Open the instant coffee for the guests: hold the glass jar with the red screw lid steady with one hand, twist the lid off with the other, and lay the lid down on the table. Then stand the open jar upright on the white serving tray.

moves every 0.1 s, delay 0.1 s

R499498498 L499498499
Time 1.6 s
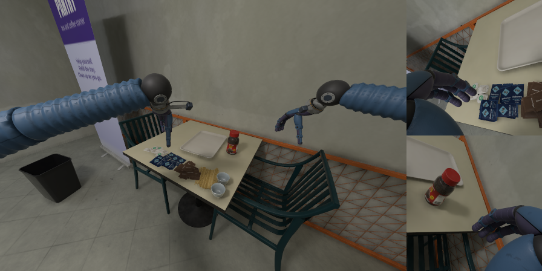C527 R605569392500600500479500598116t515473639i523611642m506611642r489611637e681523269 L465567378500600500521500402117t515527639i523389642m506389642r490388637e359545308

R497498502500501500500t500503501i500496500m500496500r500496500 L503501502501499498500
R494498507500503500500t500506502i500493500m500493500r500493500 L510505507503497496500
R488498514499506500500t500509502i500490500m500490500r500490500 L519512514505495493500
R483497520498509499500t500509501i500495500m500490500r500495500 L528517521507493489500
R478497527498512499500i500495500m500495500r500495500 L534522526509492487500e522526517
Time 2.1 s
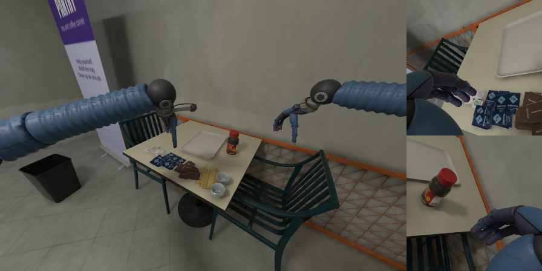C527 R601569397500600498485501599106t515481641i523602642m506602642r490603637e677515272 L471571383507600505527503404117t515527639i523389642m506389642r490388637e361549310

R475497531499514500500t500502500i500499500m500499500r500496500 L536523528510491486500e524527517
R474497533499514500500t500508502i500494500m500498500r500496500 L538523527510491486500e526530517
R474498533498514500500t500501500i500497500m500498500 L539524527510490486500e528533517
R474497533498514500500 L538524528510490486500e530534516
R474497533499514501500i500501500 L538525528510490485500e531536514
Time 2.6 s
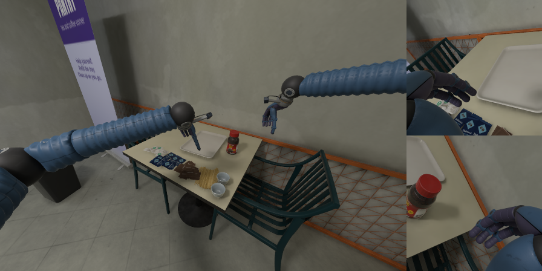C527 R588568414500600494511506599093t515488642i523596642m506597642r490598637e656490290 L493584399529593524544509411117t515527639i523389642m506389642r490388637e374563318

R474497533499515501500 L539524527511491485500e533536512
R474497532499515500500e456490541 L539524527511491486500e536537511
R474497532499514500500e464505542 L539525527510490486500e539537510
R474498533498514501500e471519543 L539526528510490485500e541538509
R474498534498514501500e472524543 L540525528511490485500e543537507
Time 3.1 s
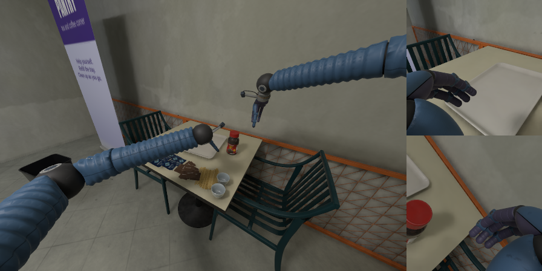C527 R575568433497599491536510593096t515486641i523597642m506597642r490598637e634483310 L515597416546577545561510422117t515527639i523389642m506389642r490388637e391581325

R474498533499514501500e471526542 L540525528511490486500e546537506
R475497531499514501500e471527540 L539525528510490486500e550535504
R476497529499513501500e472529538 L539525527510490486500e552534502
R479496525499511501500e472524532 L536522525510491487500e551529500
R483498520499509501500 L533521522509492488500e547520500
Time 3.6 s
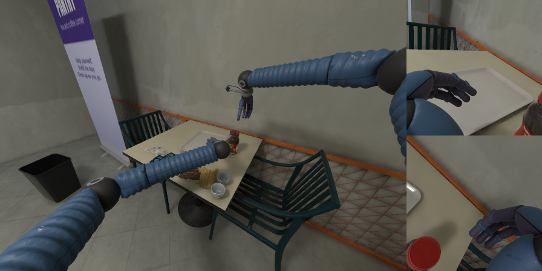C527 R562568450492599488558514580096t515486641i523597642m506597642r490598637e620495329 L536610432553554566576505435117t515527639i523389642m506389642r490388637e415598327

R487497515500507501500 L525515518507494490500e536503503
R490497510500505500500 L517509512505496493500e526496504
R494498505500503500500 L509503506503497496500e518498502
R497498501
hold
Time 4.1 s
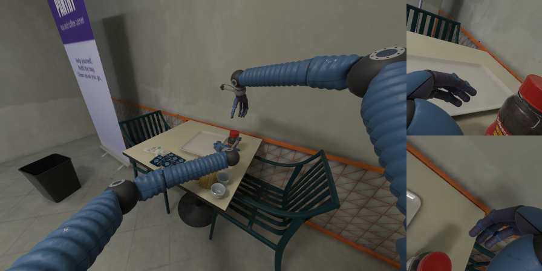C527 R556568456489599488566516573096t515486641i523597642m506597642r490598637e609498337 L547616440553541574582500442117t515527639i523389642m506389642r490388637e431601328

hold
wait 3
R499496498 L498496499
hold
R499496498
hold
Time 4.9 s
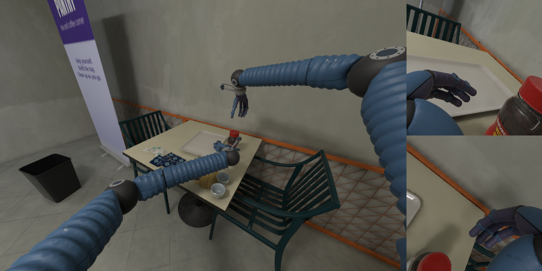C527 R556568456489599488566516574096t515486641i523597642m506597642r490598637e609498337 L546616440553541575582500442117t515527639i523389642m506389642r490388637e431601328

hold
R499499498501502500500 L505500506t500499500i500501500m500501500r500501500
R499501498501504500500 L512502515t500496501i500505500m500505500r500505500
R500503499500506500500e495510508 L521504525t500496502
R500506499500508500500e495514510 L526506532t500494502i500505500m500505500r500505500
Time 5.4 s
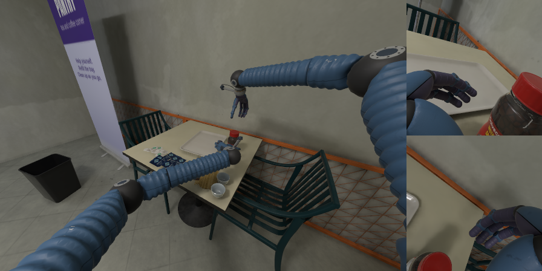C527 R556568456489599489569516571096t515486641i523597642m506597642r490598637e609498337 L550617445553541574582500442117t515524640i523393642m506392642r490392637e435601328

R500508499500510500500e496517511 L527506531t500492501i500505500m500505500r500505500
R500509499500512499500e493516511 L524504525i500505500m500505500r500505500
R500508499500513500500 L517500517t500495500i500505500m500505500r500505500
R498509498500513500500 L511499510t499496503i500505500m500505500r500505500
R498509498500513500500 L505497504t499494501i500505500m500505500r500505500
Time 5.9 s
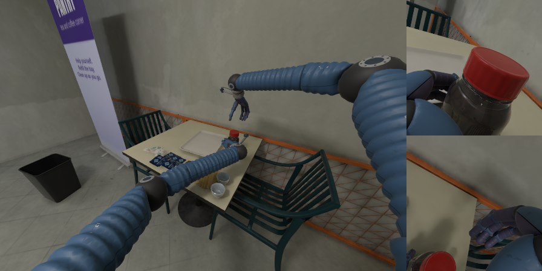C527 R557574456487599491582516555096t515486641i523597642m506597642r490598637e607502340 L562621458553541574582500442100t515515641i523400642m506400642r490399637e456597328

R499509499500513499500 L502497500t500494499i500505500m500505500r500505500
R501510499500513499500e490513510 Lt500494498i500505500m500505500r500505500
R500510499500513500500e494518510 Lt500501500i500505500m500505500r500505500
R500509498500512500500e495518510 Lt500499500i500501500m500505500r500505500
R500507499500510500500e494517510 Li500499500m500505500r499500500
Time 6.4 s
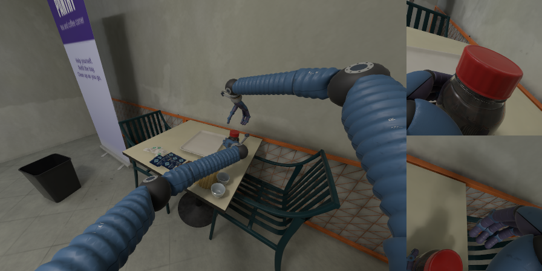C527 R557580457485599495593516534096t515486641i523597642m506597642r490598637e604506343 L563621459553541574582500442086t515509643i523408642m506408642r490407637e460596328

R500505499500508500500e494515509 Lm500505500r500499500
R499504498500507500500e495515508 Lt500500501m500505500
R499502499500505500500e495513507 Lt500499503i500502501m500505500r500501500
R499501499500503500500e495510506 L499498499t500493503i500504501m500501500
Re496506504 Lt500480503i500510500m500503499r500503500
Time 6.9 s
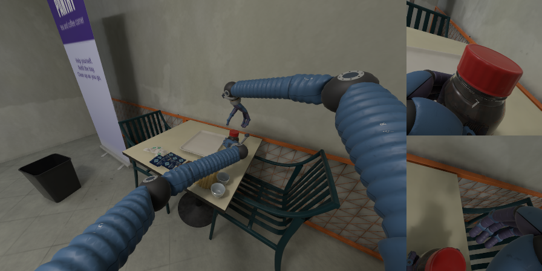C527 R557583457485599497596516521096t515486641i523597642m506597642r490598637e603511345 L563620459553541575582500442087t515512643i523405642m506415642r490405637e460596328

L500497499t500468504i499517500m500506499r500504500
Lt501467503i499519499m500510498r500506500
Lt501472503m500511498r500508500
R499500499t500501502i500498500m500498500r500498500
R499507500499500499500t500505501i500495500m500495500r500495500e495514507
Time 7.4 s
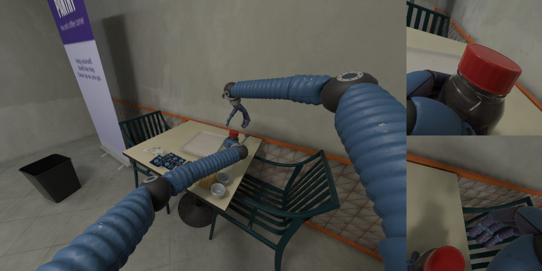C527 R557584457484599497596516521096t515486641i523597642m506597642r490598637e603511346 L563621459553541575582500442074t514501645i523410641m506415642r489405638e460596328

R498516501498500499500t500507500m500495500r500495500e494523511
R498525502497501500500i500495500m500495500r500495500e494529512
R499527502497501500500i500495500m500495500r500495500e494530512
R499522501498500500500i500495500m500495500r500495500
R499513500i500495500m500495500r500495500 L499498499500500500500
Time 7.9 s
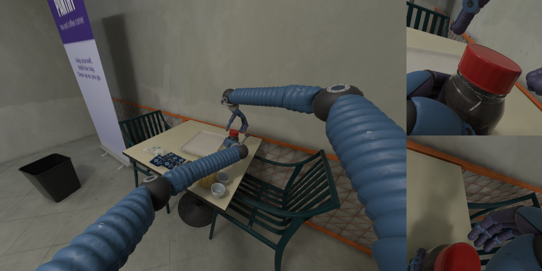C527 R556595458485599493597516520084t515490644i523589642m506589642r490590637e602520349 L563620459553541575582500442072t515500646i522410641m506415642r489405638e460596328

R499505499t500504499i500495500m500495500r500495500 Lt501477502r500508500
Rt500504500i500495500m500495500r500495500
Rt500504500i500495500m500495500r500495500
R499498499t500499500i500495500m500495500r500495500
Ri500495500m500499500r500495500
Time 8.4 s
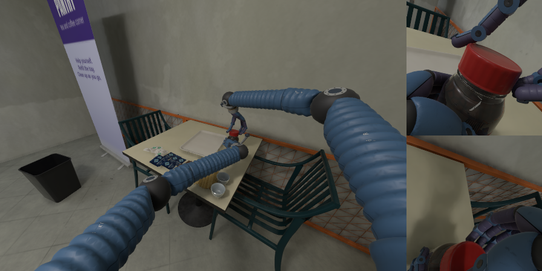C527 R556598458485599492597516520071t515495642i523581642m506582642r490582637e602522350 L563620459553541575582500442072t515500646i522410641m506415642r489405638e460596328

Ri500495500r500495500 Lt500478502i500515501
Ri500499500r500495500
Rt500512503i500494499m500496499
Rt500525505i499487497m500492498
Rt501534505i498481496m500489498
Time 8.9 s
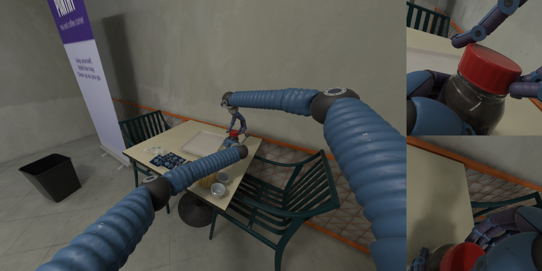C527 R556598458485599492597516520069t515495642i523578642m506580642r490575637e602522350 L563620459553541575582500442072t515500646i523410641m506416642r489405638e460596328

R499498499500499500500m500489497
R499498499500495500500i498481495r500494499 Lt500479501m499510498
R499499499500490500500t501529503m500488497
R499499499500484500500r500495499
R499498499500479501500t498529503r500501500 Lt500478502
R499498499501472501500
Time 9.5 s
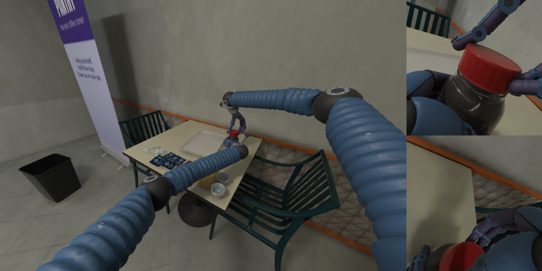C527 R556598458486598490593517532065t519498644i522578642m505579642r489572637e604522349 L563620459552541575582500443076t515503644i522410641m506415642r489405638e460596328

R498499499501465502500t492529503m501491498r500503500e521507494
R498498498501458502500t490529503i500481496m502491498r500499500
R497498498500453502500
R498499498500451503500m501489497r500496499 L499498500500502500500
R499499498500451503500t501528503e521508491 L498498500
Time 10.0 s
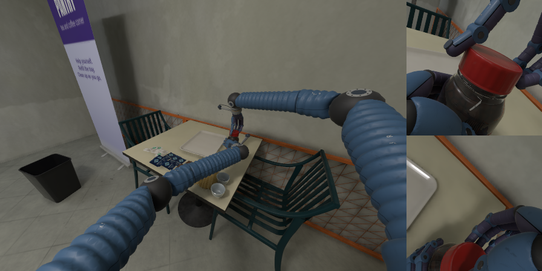C527 R556598458492598482554519582065t512499644i523577642m506580642r489575638e615522344 L564620459552540575582501443076t514503644i523410641m506415642r489405638e461596328

R499498497501452503500e515503493
R499498497500453503500t503529503
R500498497500454503500
R501498498500454503500
R500498497500454503500
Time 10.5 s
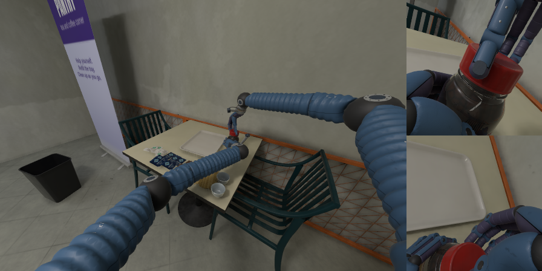C527 R556597457506598480472520594065t513498643i523577642m506580642r489574637e624526341 L564620459552541575582501443076t514503644i523410641m506415642r489405638e460596328

R501499497500455503500t502529503r500498500e494522509
R501499498499455502500e484513511
R501499498499455502500e475506515
R500499498499456502500t501528504r500499500e470503516
R501499498499459502500e468502516 Lt501477503m500509499e506501499
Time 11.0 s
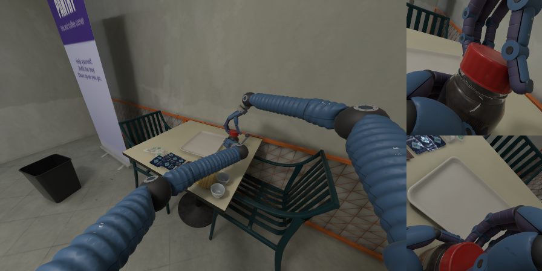C527 R556597457515598489411518542066t515498643i523577642m506580642r489573637e621533344 L563620460552541575582501442076t514503644i523410641m505416642r489405638e460596328

R501499499500466501500e469503516
R501499499500474501500e473505514
R501499498499483500500
hold
R500499499
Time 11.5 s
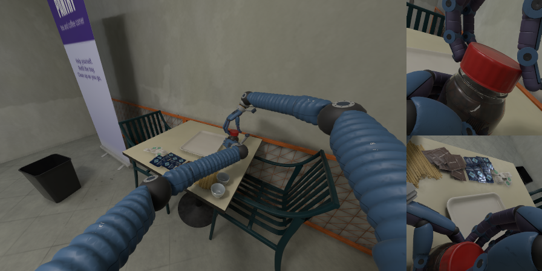C527 R557597457515599498402515489065t515498643i523577642m506579642r489573638e611532349 L563621460552541575582500442075t515502645i523410641m506416643r489405638e460596328

hold
hold
Rt499514502i499491498m500495499r501500500
Rt500501500i500500501m500499500r500499500
Rt500499500i500501500m500501500r500501500
Rt500499503
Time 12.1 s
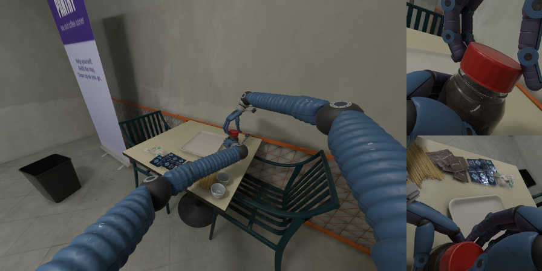C527 R557597457515599497402515487068t516496643i523579643m506581642r489574638e610532349 L563621460552541575582500442075t515502645i523410641m506416643r489405638e460596328

Ri500500499m500501500r500502500
Rt499499500i500501500r500502500 Lt499477502i499515501m500508498r501507500
Rt499495497i500502500m500503500r500503500
Rt500499497i499502500m500503500
Rt500501499i499502500
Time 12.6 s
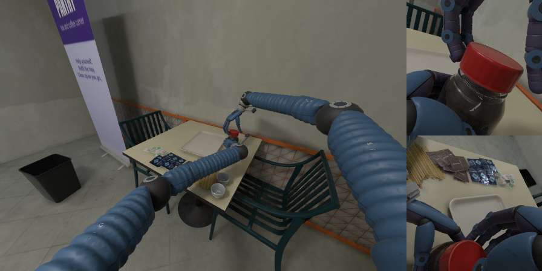C527 R557598457516599497402515487075t515493643i524581642m506583642r489577638e610532349 L563621459552541575582501442076t514503644i523409641m506416643r490405638e460596328

Rt500503503
R499498499500506500500t500503502m500499500
R499498499500517499500t500503499i500499500
R499498499501530498500t500501497i500501500m500501500r500502500
R499497499501541498500e515482489
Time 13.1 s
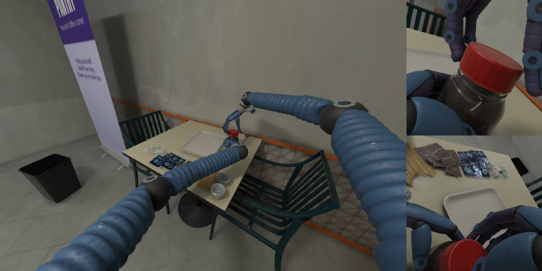C527 R557598457516598494401517504072t515496644i523583642m506584642r489578638e612531348 L563621459553541575582501442076t514503644i523409641m506416643r490405638e460596328

R498497499501546498500t500502500
R498497500501547498500 Lt502476503r500506500
R497497500501546498500
R498498500501546498500t501502500
R498498500501544498500 L500498499
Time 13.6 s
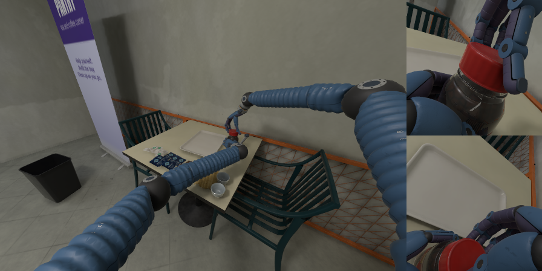C527 R556597457510598483438520576073t514497642i523584642m506585642r489579638e617515341 L563620459553540575582500442075t514502645i522409641m506416643r489405638e459596328

R499498500501542498500t502503501
R499498500501540498500e471476502
R499498500501539498500e480492505
R499499500500538498500t502503501e489507508
R500500500500532498500t502503501e494514510
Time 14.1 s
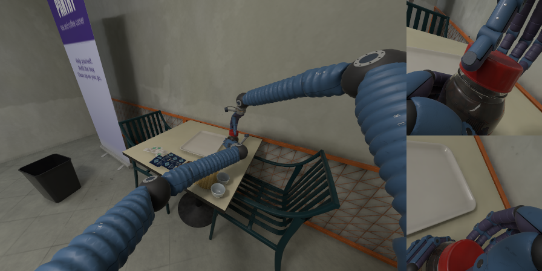C527 R556597457498598480507520598073t515497642i523584642m506585642r489579638e607499338 L563620460553540575581500442075t515502645i522409641m506416643r489405638e460596328

R499499500500524498500e494514510 L500498499
R499498499500515498500e495512508
Rt502504501
hold
hold
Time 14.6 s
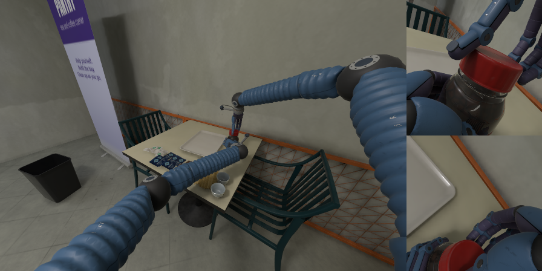C527 R556597458494598481537520591073t515497643i523584642m506585642r489579638e606502340 L563620459553541574581500442075t515502645i522409641m506416643r489405638e460596328

hold
R499499499t502504501
Rt501500500i500497500m500497500r500497500
Rt500499499i500495500m500495500r500495500
Ri500495500m500495500r500495500
Ri501500500m500495500r500495500 L499498499
Rt500510502i500495499m500498499r500502500
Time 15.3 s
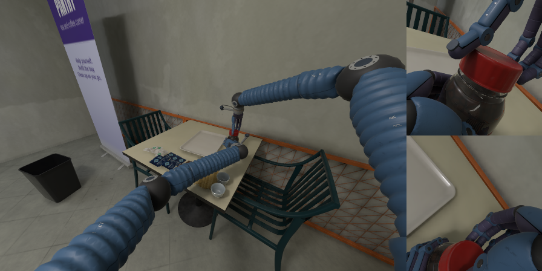C527 R556597458494598481537520591070t515496642i523581642m506582642r489575638e606502340 L563620459553541574581500442075t515502645i522409641m506416643r489405638e460596328

Rt501524504i499488498m500495498
Rt501536504i498481496m500491497
R499499499t502534504m500490498
R499500499500496500500t502534504i498479496m500487498r500498500e504512504
R499500499500488500500e515522504
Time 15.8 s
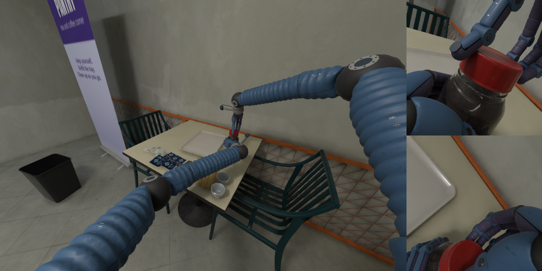C527 R556597458494598481537520591066t514500643i523580642m506582642r489577638e606502340 L563620459553541575582500442075t515502645i522409641m506416643r489405638e460596328

R499500498500479501500t503533503
R500500498500472501500m500487497
R499500498500466502500
R498500498500460502500
R499500497500457502500
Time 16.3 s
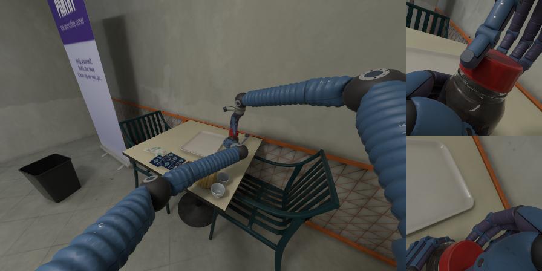C527 R556597457501598480498520598066t515500643i523580642m505581642r489575638e615510340 L563620459553541575582500442075t515502645i522409641m506416643r489405638e460596328

R500500497500456502500
R500500497500455503500
R500500497500455503500 Lt499477502i500516501m499508498
R501500497499455503500e490530514
R500500497499455502500
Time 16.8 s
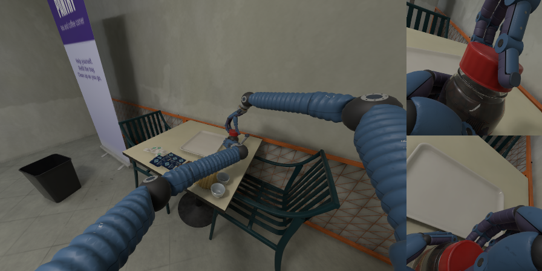C527 R556597457512598485428519567066t515500643i523580642m505581642r489575638e622526342 L563620459553540575582500442075t515502645i522409641m506416643r489405638e460596328

R500499498500457502500e476520518
R501497498500461502500e473513517
R501495498499468501500e471507515
R500491498499475501500e474503511
R499490498500484501500e479503511
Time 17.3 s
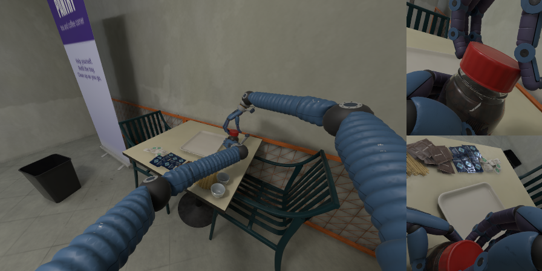C527 R557597457516599496401516502065t515501643i523580642m505581642r489575638e613532347 L563620459553540575582500442076t514503644i523409642m505416643r489405638e460596328

R499490498500493500500t501531503i498478495r501495499
R499493498500498499500
hold
R499492498r500498499
R499493498500497500500
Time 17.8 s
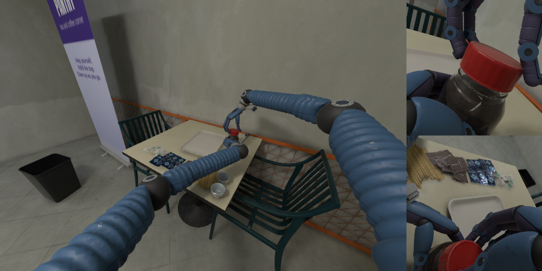C527 R557595457516599498402515488064t515502644i523580642m505582643r490574638e610531348 L563620459552541575582501442076t514503644i523409642m505416643r490405638e459596328

R500494498500490500500e483504508 Lt501476502r500506501
R499494498500484501500r500496499e478505510
R499493498500482501500e476504509
R500497498500483500500e476507510 Lt502476503r500505500
R501500497500487500500m501487497r500498500
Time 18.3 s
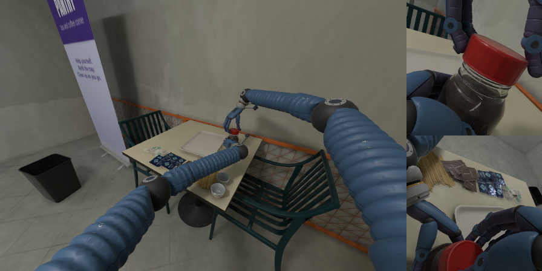C527 R557594457515599501406514469064t515502644i523580642m505581642r489574637e605530350 L563620459552541575582501442077t513504644i523409642m505415643r489405639e459596328

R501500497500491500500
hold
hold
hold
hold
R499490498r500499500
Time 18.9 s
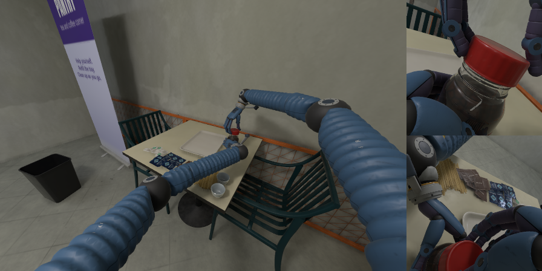C527 R558594457514599503411514456064t515501644i523580642m506581642r489574637e602531352 L563620459552540575582501442076t513503644i523409642m505415643r489405639e460596328

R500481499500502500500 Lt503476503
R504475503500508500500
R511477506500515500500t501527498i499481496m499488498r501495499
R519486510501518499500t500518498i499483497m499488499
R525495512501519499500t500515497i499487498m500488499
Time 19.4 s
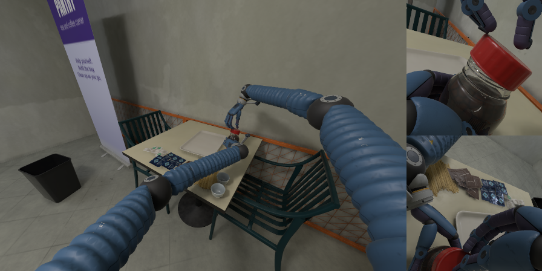C527 R559586458514599501407514466015t516534646i522560638m506568640r489572637e603527351 L564620460552541574581501442075t515502645i523409642m505415643r489405639e460596328

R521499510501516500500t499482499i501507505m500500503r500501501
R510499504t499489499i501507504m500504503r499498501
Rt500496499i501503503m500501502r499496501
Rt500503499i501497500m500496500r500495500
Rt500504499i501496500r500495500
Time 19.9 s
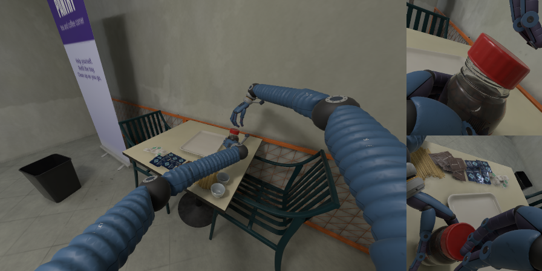C527 R567586463515599499402514486014t515532644i522559642m506562642r489567638e605528350 L563620459553540575582501442075t515502645i523409642m505416643r489405639e459596328

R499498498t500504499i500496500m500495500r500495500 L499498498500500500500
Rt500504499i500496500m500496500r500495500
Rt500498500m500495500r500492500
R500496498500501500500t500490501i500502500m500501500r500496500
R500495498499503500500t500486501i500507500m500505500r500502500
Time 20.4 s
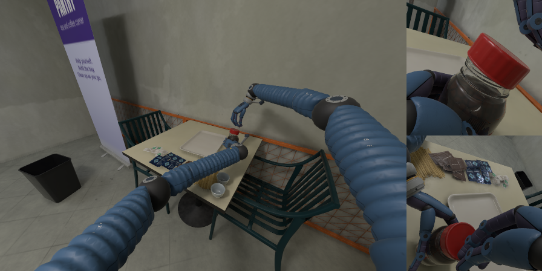C527 R567586462515599499402515486000t515538643i523552642m506554642r489558638e606528350 L563620459553540575582501442075t515502645i523409642m505416643r489405639e459596328

R499493498499507500500t500486501i500510500m500509500r500507500 Lm500507499
R498493499498511501500t500487500i500511500m500510500r500510500
R499492499498514501500t500487500i500511500m500511500r500510500 L500497499
R498493499497515501500t500488499i500511500m500511500r500511500
R497493498497516501500t500488499i500510500m500511500r500511500
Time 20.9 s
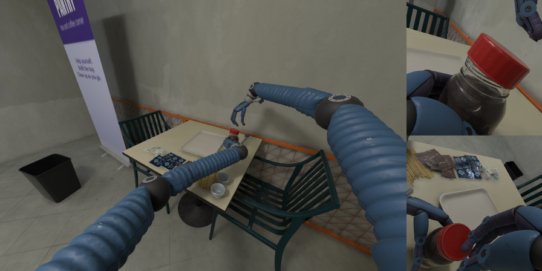C527 R567584462513599494401513501033t515518644i523566642m506566642r489567638e607526349 L563620459553540575582501442075t515502645i523409642m506416643r489405639e459596328

R496494497497516501500t500489499i500510500m500510500r500511500
R496494497498516501500t500488498i500510500m500510500r500510500
R495495497498516502500t500488498i500511500m500510500r500510500 L499498498
R495497497498516502500t500489498i500511500m500511500r500511500
R495498497498516502500t500489500i500511500m500511500r500511500
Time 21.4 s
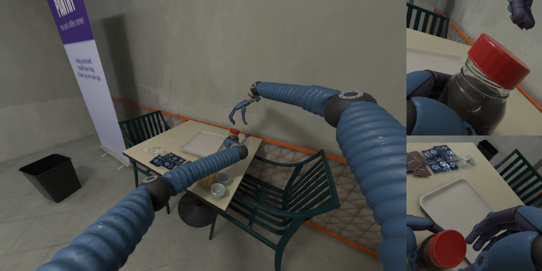C527 R565582462508599486405512529068t515501643i523583642m506583642r489584638e612524346 L563620459553540575582501442075t515502645i523409642m505416643r489405639e459596328

R495498497498516502500t500490500i500510500m500510500r500510500
R496498497498516503500t500494500
R495498497498516503500
R495498497499516503500t500497499
R495498496499515503500t500498499
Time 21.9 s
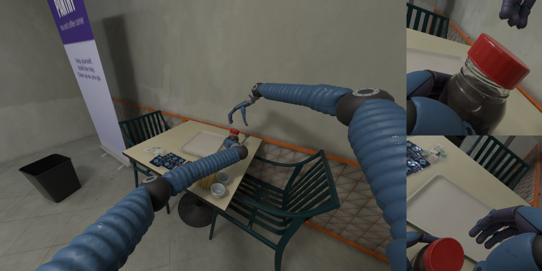C527 R563582461498598480417510555094t515487642i523597642m506596642r489597638e617521342 L563620459553540575582501442075t515502645i523409642m506416643r489405639e459596328

R496498496499515503500 Lt500477502
R496499497499514502500t500499498
R496498497499511502500
R496498497499508501500
R498498497500506501500
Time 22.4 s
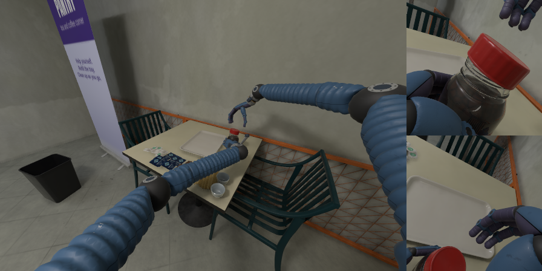C527 R560582460489597480434508575095t515486641i523597642m506597642r489597638e622517339 L563620459553540575582501442076t514503644i523409642m506415643r489405639e459596328

R498497498500504501500
L499498499
hold
hold
R499499498t500501501i500499500
R498507497t500503502i500496500m500496500r500497500
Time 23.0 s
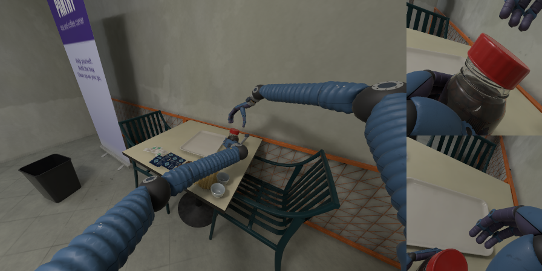C527 R559582459486597480439508579095t515486641i523597642m506597642r489597638e623516338 L563620459553540575582501442076t514503644i523409642m506415643r489405639e459596328

R497515496501500500500t500507500i500494500m500495500r500496500
R495522495i500494500m500495500r500495500e498510505
R495523495i500495500m500495500r500495500
R494519495i500495500m500495500r500495500
R497513496i500495500m500495500r500495500
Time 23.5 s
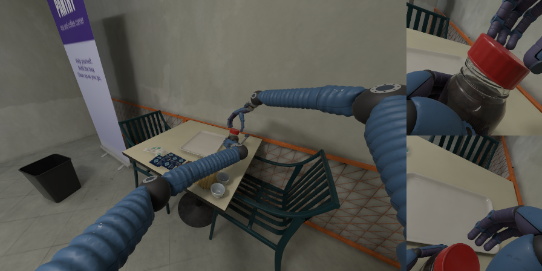C527 R558592458486597480438507579084t515491644i523589642m506590642r489592638e624518338 L563620459553540575582501442076t514503644i523409642m506415643r489405639e459596328

R498505497t500505499i500495500m500495500r500495500
Rt500504501i500495500m500495500r500495500
Rt500501500i500495500m500495500r500495500
R499498499t500499500i500495500m500495500r500495500
Ri500499500m501500500r500495500
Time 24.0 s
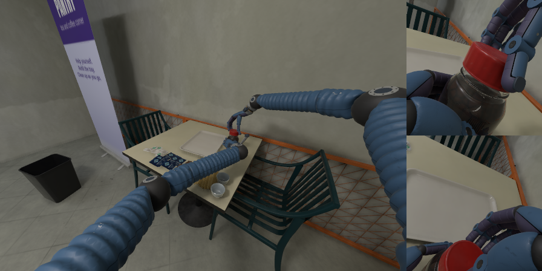C527 R557596457486597480439507579072t515495642i523582642m506583642r489584638e624519338 L563620459553540575582501442076t514503644i523409642m506415643r489405639e459596328

Rt500508502i499497500m500499500r500495500
Rt500520504i499491499m500496499
Rt501531504i499484497m500491498
Rt501531504i499481496m500490498
Rt501532503i498478495m500487497r500499500
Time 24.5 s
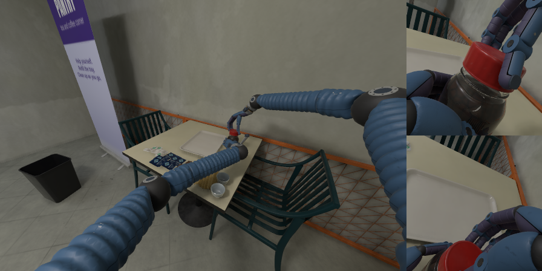C527 R557596458486597480439507579065t515501643i523580642m506581642r489577638e624519338 L563620459553540575582501442076t514503644i523409642m506415643r489405639e459596328

Rt500524503i498483497m500490498r500498500
R499499499501500500500t500507501i499494499m500497499r500499500
Rt500499500i500501500m500501500r500501500
Rt500499500r500502500
Ri500501500m500501500r500503500
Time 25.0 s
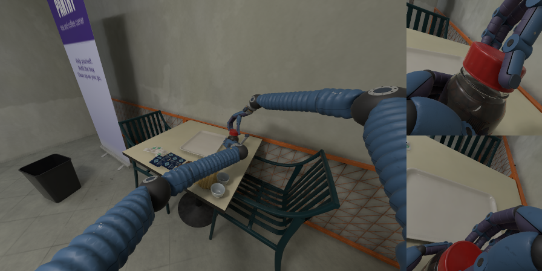C527 R557596458486597481439507579066t515500643i523580642m506582642r489576638e624519338 L563620459553540575582501442076t514503644i523409642m506415643r489405639e459596328

Rt500501500i500501500m500501500r500503500 Lt502476503i498517500
Rt500498499i500503500m500504500r500504500
Rt500495499i500508500m500506500r500508500
Rt500494498r500510500
Rt500496499i500504500
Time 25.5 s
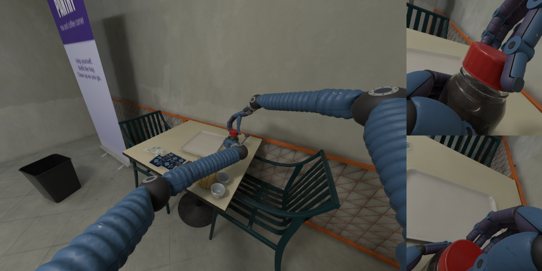C527 R557596458486597481439507579077t515495642i523587642m506587642r489585638e624519338 L563620459553540575582501442075t515502645i522409642m506416643r489405639e459596328

R499497498500501499500t500499500
R497499498502504495500t500501500
R495500497504507490500
R495500497505508487500
R496500497504508488500
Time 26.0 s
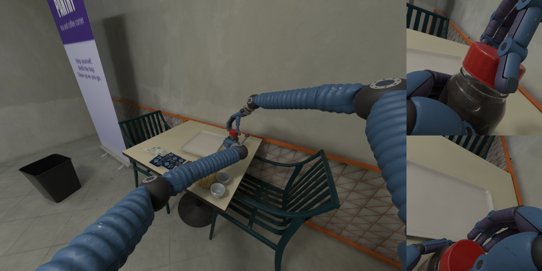C527 R557597457494599485445510583080t515494641i523589642m506589642r489590638e622514337 L563620459553540575582501442075t515502645i522409642m505416643r489405639e459596328

R497500498503505492500
hold
hold
hold
R499498498i500498500m500498500r500498500
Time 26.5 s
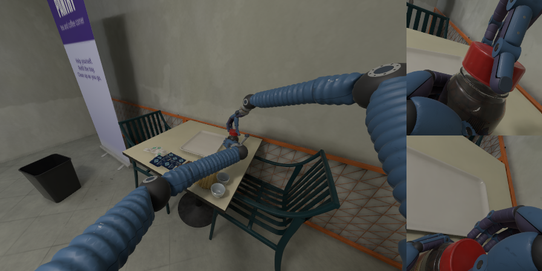C527 R557597457503599488451512586080t515494641i523589642m506589642r489590638e617506337 L563620459553540575582501442075t515502645i522409642m505415643r489405639e460596328

Ri500495500m500495500r500495500
hold
Ri500495500m500495500r500495500
Ri500495500m500495500r500495500
Ri500495500m500495500r500495500
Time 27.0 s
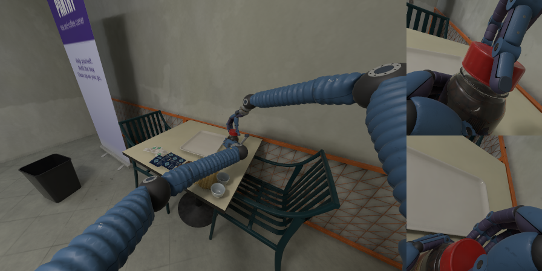C527 R557597457503599488451512586074t515494641i523583642m506583642r489584638e617506337 L563620459553540575582501442075t515502645i522409642m505416643r489405639e459596328

R499498499500501500500i500495500m500501500r500495500 Lt500477502
Rt500507502i499497499m500499499r500496500
Rt501520505i499491499m500495499
Rt501533505i498484497m500490498
Rt502534504i499481496m500489498
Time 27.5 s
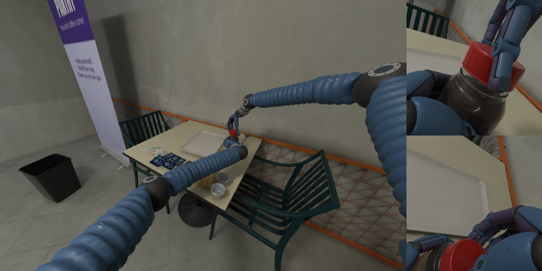C527 R557597457503599488452512587069t514497643i523581642m506582642r489577638e617506337 L563620459553540575582501442076t515503644i522409642m505415643r489405639e459596328

hold
R499499499500499500500t502530503i498480496
R499499499500493500500m500488497
R500499499500486501500
R500497499501483501500
R500494499500485501500
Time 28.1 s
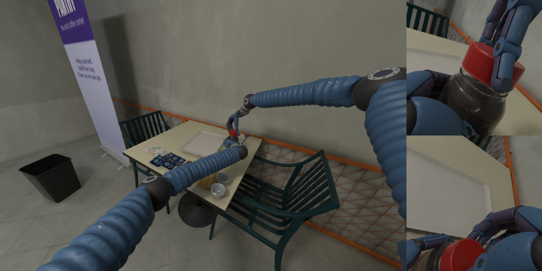C527 R557597457504599488443512582067t516499643i523581642m506582642r489577638e619509338 L563620459553540575582500442076t515503644i522408642m505415643r489405639e460596328

R499489499500490501500t497529503
R498485499
R497478498t493527502i500478495
R498475498t495528502i500476495m501486497r500499500
R500481499t500529502i499478495r500496500
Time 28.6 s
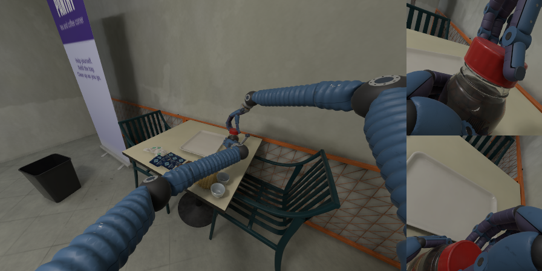C527 R556592457504599489433511573063t513502644i523580642m506581642r489577638e621512337 L563620459552540575582501443076t515503644i522408642m505415643r489405639e460596328

R500487500t504529503 L499498499
R499492500
Rt505531503i497480495r500495499
hold
hold
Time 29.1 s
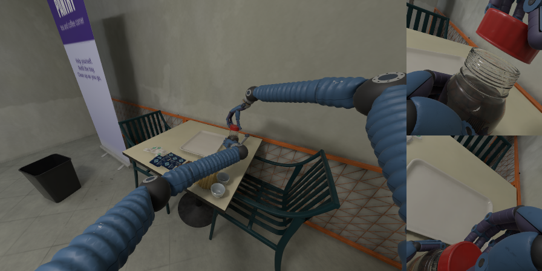C527 R557587458504599489432511572063t512501643i524578642m506580642r489574638e620511337 L563620459553540575582501442076t514503644i522408642m505415643r489405639e459596328

R505497501t504531503r500499500
R512497504
R521497509501501499500
R527497513501502498500
R534499516502502498500
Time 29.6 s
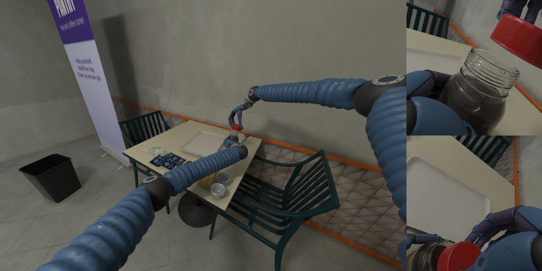C527 R562587460504599489432511573063t514501643i523578642m506579642r489573638e621512337 L563620459553540575582501442076t514503644i522408642m505415643r489405639e459596328

R539503518502503498500
R539513518503503497500e497519509
R534525516503503497500e496522510
R524537511503504497500
R515545506502504497500
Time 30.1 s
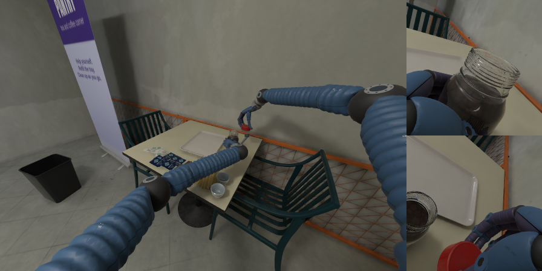C527 R581593470508599493437511577063t514501643i523578642m506579642r489573638e622519339 L563620459553540575582501442076t514503644i522408642m505415643r489405639e459596328

R506549502502503497500
R501549499502502498500
R499545498
R500540498
R500531498t502530503r501500500
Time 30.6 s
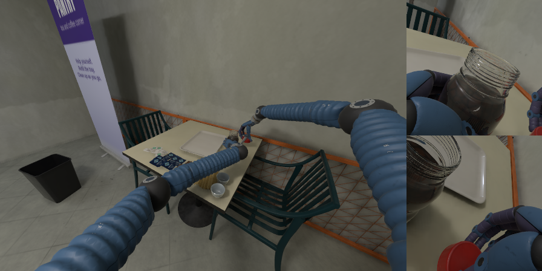C527 R586619472511599495441511580063t514501643i523578642m506579642r489573638e622530342 L563620459553540575582501442076t514503644i522408642m505415643r489405639e459596328

R499522498
R499513499e491513508
R499509498
R498503499
R499500498
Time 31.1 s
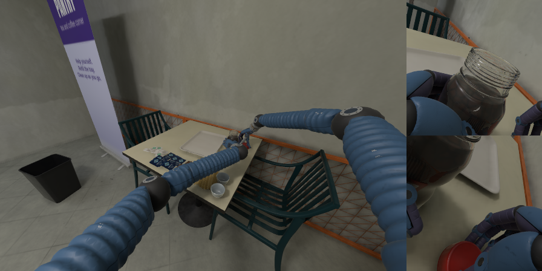C527 R586632472511599495441511580063t514501643i523578642m506579642r490573638e621535344 L563620459553540575582501442076t514503644i522408642m505415643r489405639e459596328

hold
hold
R499497499t502522503i499485497m500491498r500499500 L499492499
Rt501507502i500495500m500497500 L499485499
Rt500499500i500501500m500501500r500501500 L496476500e502489503
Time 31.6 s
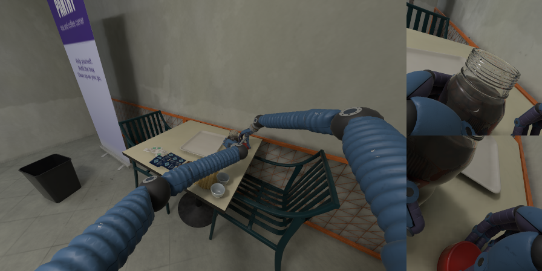C527 R586632472511599495441511580063t514500643i523578642m506579642r490573638e621535344 L563619459553540575582500442076t513503644i522408642m505416643r489405639e459596328

R499496498 L491471502e496480506
Ri499501500m500501500r500502500 L479473507501500500500e488477508
Rt499500500i500501500m500501500r500502500 L468479512e483483507
R499497498t500498500i500503500m500503500r500504500 L459488517501500501500e481493504
R499496498t500494499i500509500m500508500r500508500 L458495518e482499502
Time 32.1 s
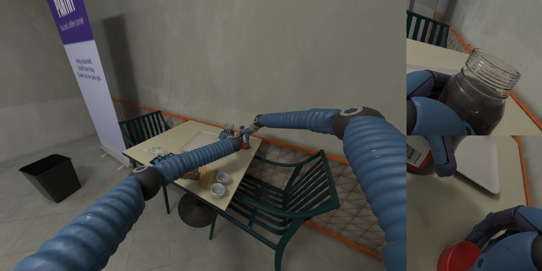C527 R586632472511599495441511580068t514498643i523581643m506582642r490575638e621535344 L553609464553539575582501442076t513503644i522408642m505416643r489405639e451588331

R499490498t501491500i500511500m500510500r500514500 L457497519501500500500e483500501
R500482498t501492501i500510500m500509500r500516500 L457496519502500500500e483500500
R500471497t500492500 L457496518e485499500
R501463496t500496501r500505499 L457498517501500501500e487500500
R504455492t500500501 L458498518501500500500e489500500
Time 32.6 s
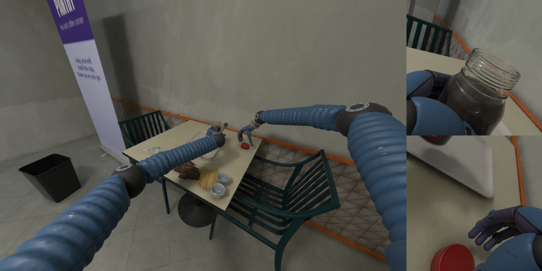C527 R586624471511599495441511580092t515487643i523594643m506593642r490594638e622531342 L531609475553537576582502442076t513503644i522408642m505416643r489405639e438587332

R507452486 L461499516501500500500e492500500
R509455482 L468503513e496502499
R508461482 L476506509501500501500t503477503i501517500r500505500e502504499
R508474485 L485510505e506507499
R505482490 L494508501e509506499
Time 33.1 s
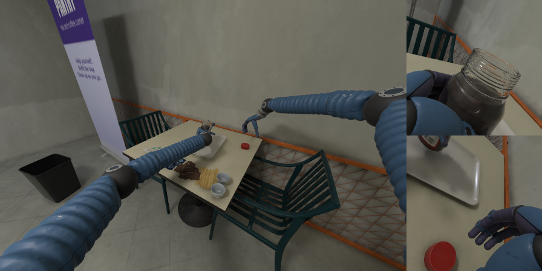C527 R590603465511599495441510580090t515488644i523594643m506594642r490595637e630519335 L514612483553536577581504442075t513502644i522409641m505416643r489405639e430588332

R502491493 L498505499e511504500
Le510501500
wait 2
R499497499
hold
Lt504477503
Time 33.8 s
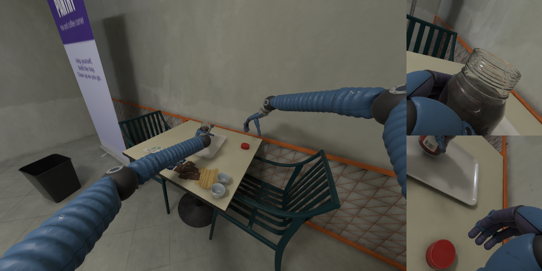C527 R591600463511599495441511580090t515488644i523594643m506594642r490595637e632516332 L513614483553536577581504442075t513502644i523409641m505416643r489405639e430589331

L500496497
hold
hold
hold
L499504498
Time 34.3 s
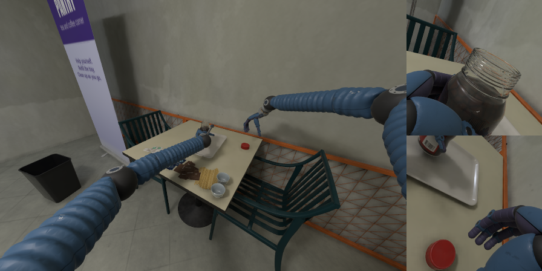C527 R591600463511599495441511580090t515488644i523594643m506594642r490595637e632516332 L514614483553536577582504442074t515501645i523409641m505416643r489405639e430589331

L499510498
L499511499
L499506499
L499501498
hold
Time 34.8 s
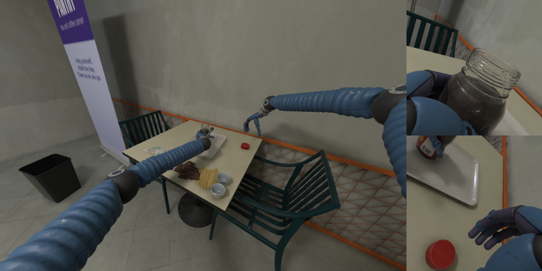C527 R591600463511599495441511580090t515488644i523594643m506594642r490595637e632516332 L514620483553536577581504442074t515501645i523409641m506416643r489405639e431592330

hold
hold
L499499498
L499500499
L499500499
Lt500477502r500505500
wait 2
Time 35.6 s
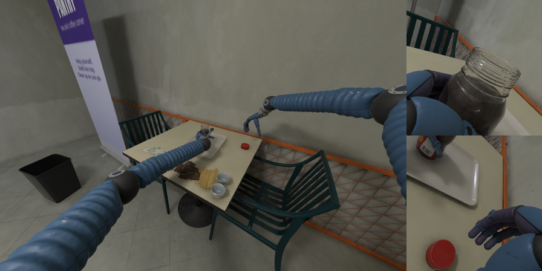C527 R591600463511599495441511580090t515488644i523594643m506594642r490595637e632516332 L513620483553536577581504442074t516501645i523409641m506416643r489405638e431592331

L500501499500500499500t500489502i500508501m500503500r500503500
Lt501500500i500500501m500501500r499500500
Lt500501501i499500500m500499500r500499500
Lt500500501i500501500
Lt500498499i500501500m499499500r500499500
Lt500497498i500499500m500499499r500498500
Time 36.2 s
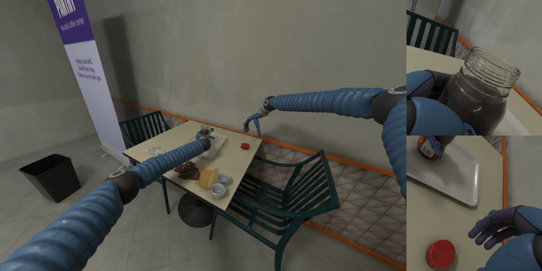C527 R591600463511599495441511580090t515488644i523594643m506594642r490595637e632517332 L514620483553536577582504442078t516503645i523407641m506415644r489404638e431593331

L499498499t500506497i500496500m500495499r500495500
Lt500511499i500494501m500488499r500491499
R499497498 Lt500517497i500491501m499481498r500488499
Lt500515497i500491501m500486499r500492499
Lt499507498i500496500m500494499r500497500
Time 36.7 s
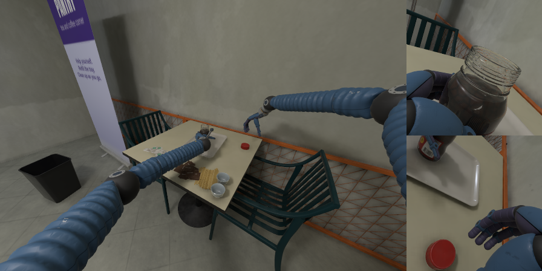C527 R591600463511599495441511580090t515488644i523594643m506594642r490595637e632516332 L513621483553536577582503442102t516516642i523398642m506401642r489394638e431593330

Li500502500m500501500r500501500
Lt499498501r500502500
Lr500503500
L497497495r500503500e502498501
L492496490r500503500
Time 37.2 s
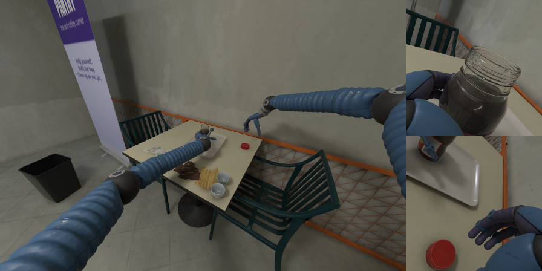C527 R591600463511599495441511580090t515488644i523594643m506594642r490595637e632516332 L514621483553536577582503442111t515522641i523396642m506396642r489392638e431593330

L485492484e480508496
L480487477e471517491
L475482470e461514489
L472476465e455506489
L472474465e456500489
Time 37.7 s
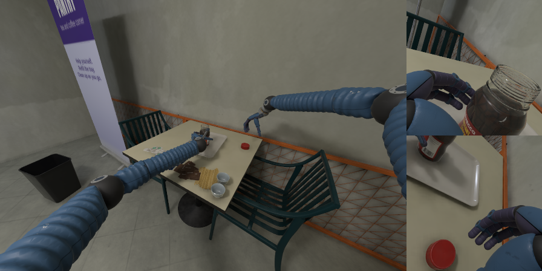C527 R591600463511599495441511580090t515488644i523594643m506594642r490595637e632516332 L505616474553536577582503443111t515521641i523396642m506396642r489395638e415597327

L476477469e463498490
L482481476
L487486483
R500498499 L492491490
hold
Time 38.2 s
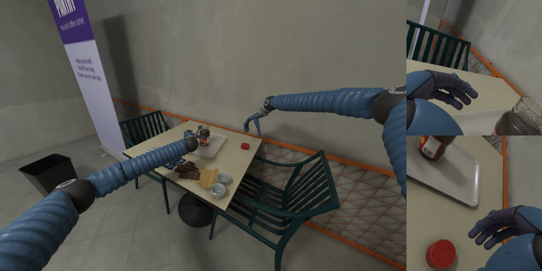C527 R592600463511599495441511580090t515488644i523594643m506594642r490595637e632517332 L494606460553536577582503442111t515521641i523396642m506396642r489395638e396596322

L499498498
hold
hold
R499497498
hold
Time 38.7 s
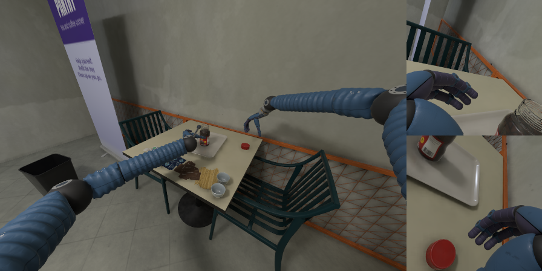C527 R592600463511599495441511580090t515488644i523594643m506594642r490595637e632517332 L493606459553536577582503442111t515521641i523396642m506396642r489395638e394596321

hold
hold
hold
hold
hold
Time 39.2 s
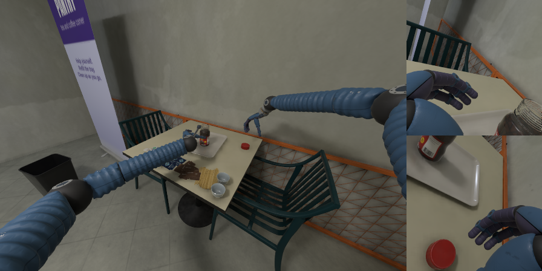C527 R592600463511599495441511580090t515488644i523594643m506594642r490595637e632516332 L493606459553536577582503442111t515521641i523396642m506396642r489395638e394596321

done
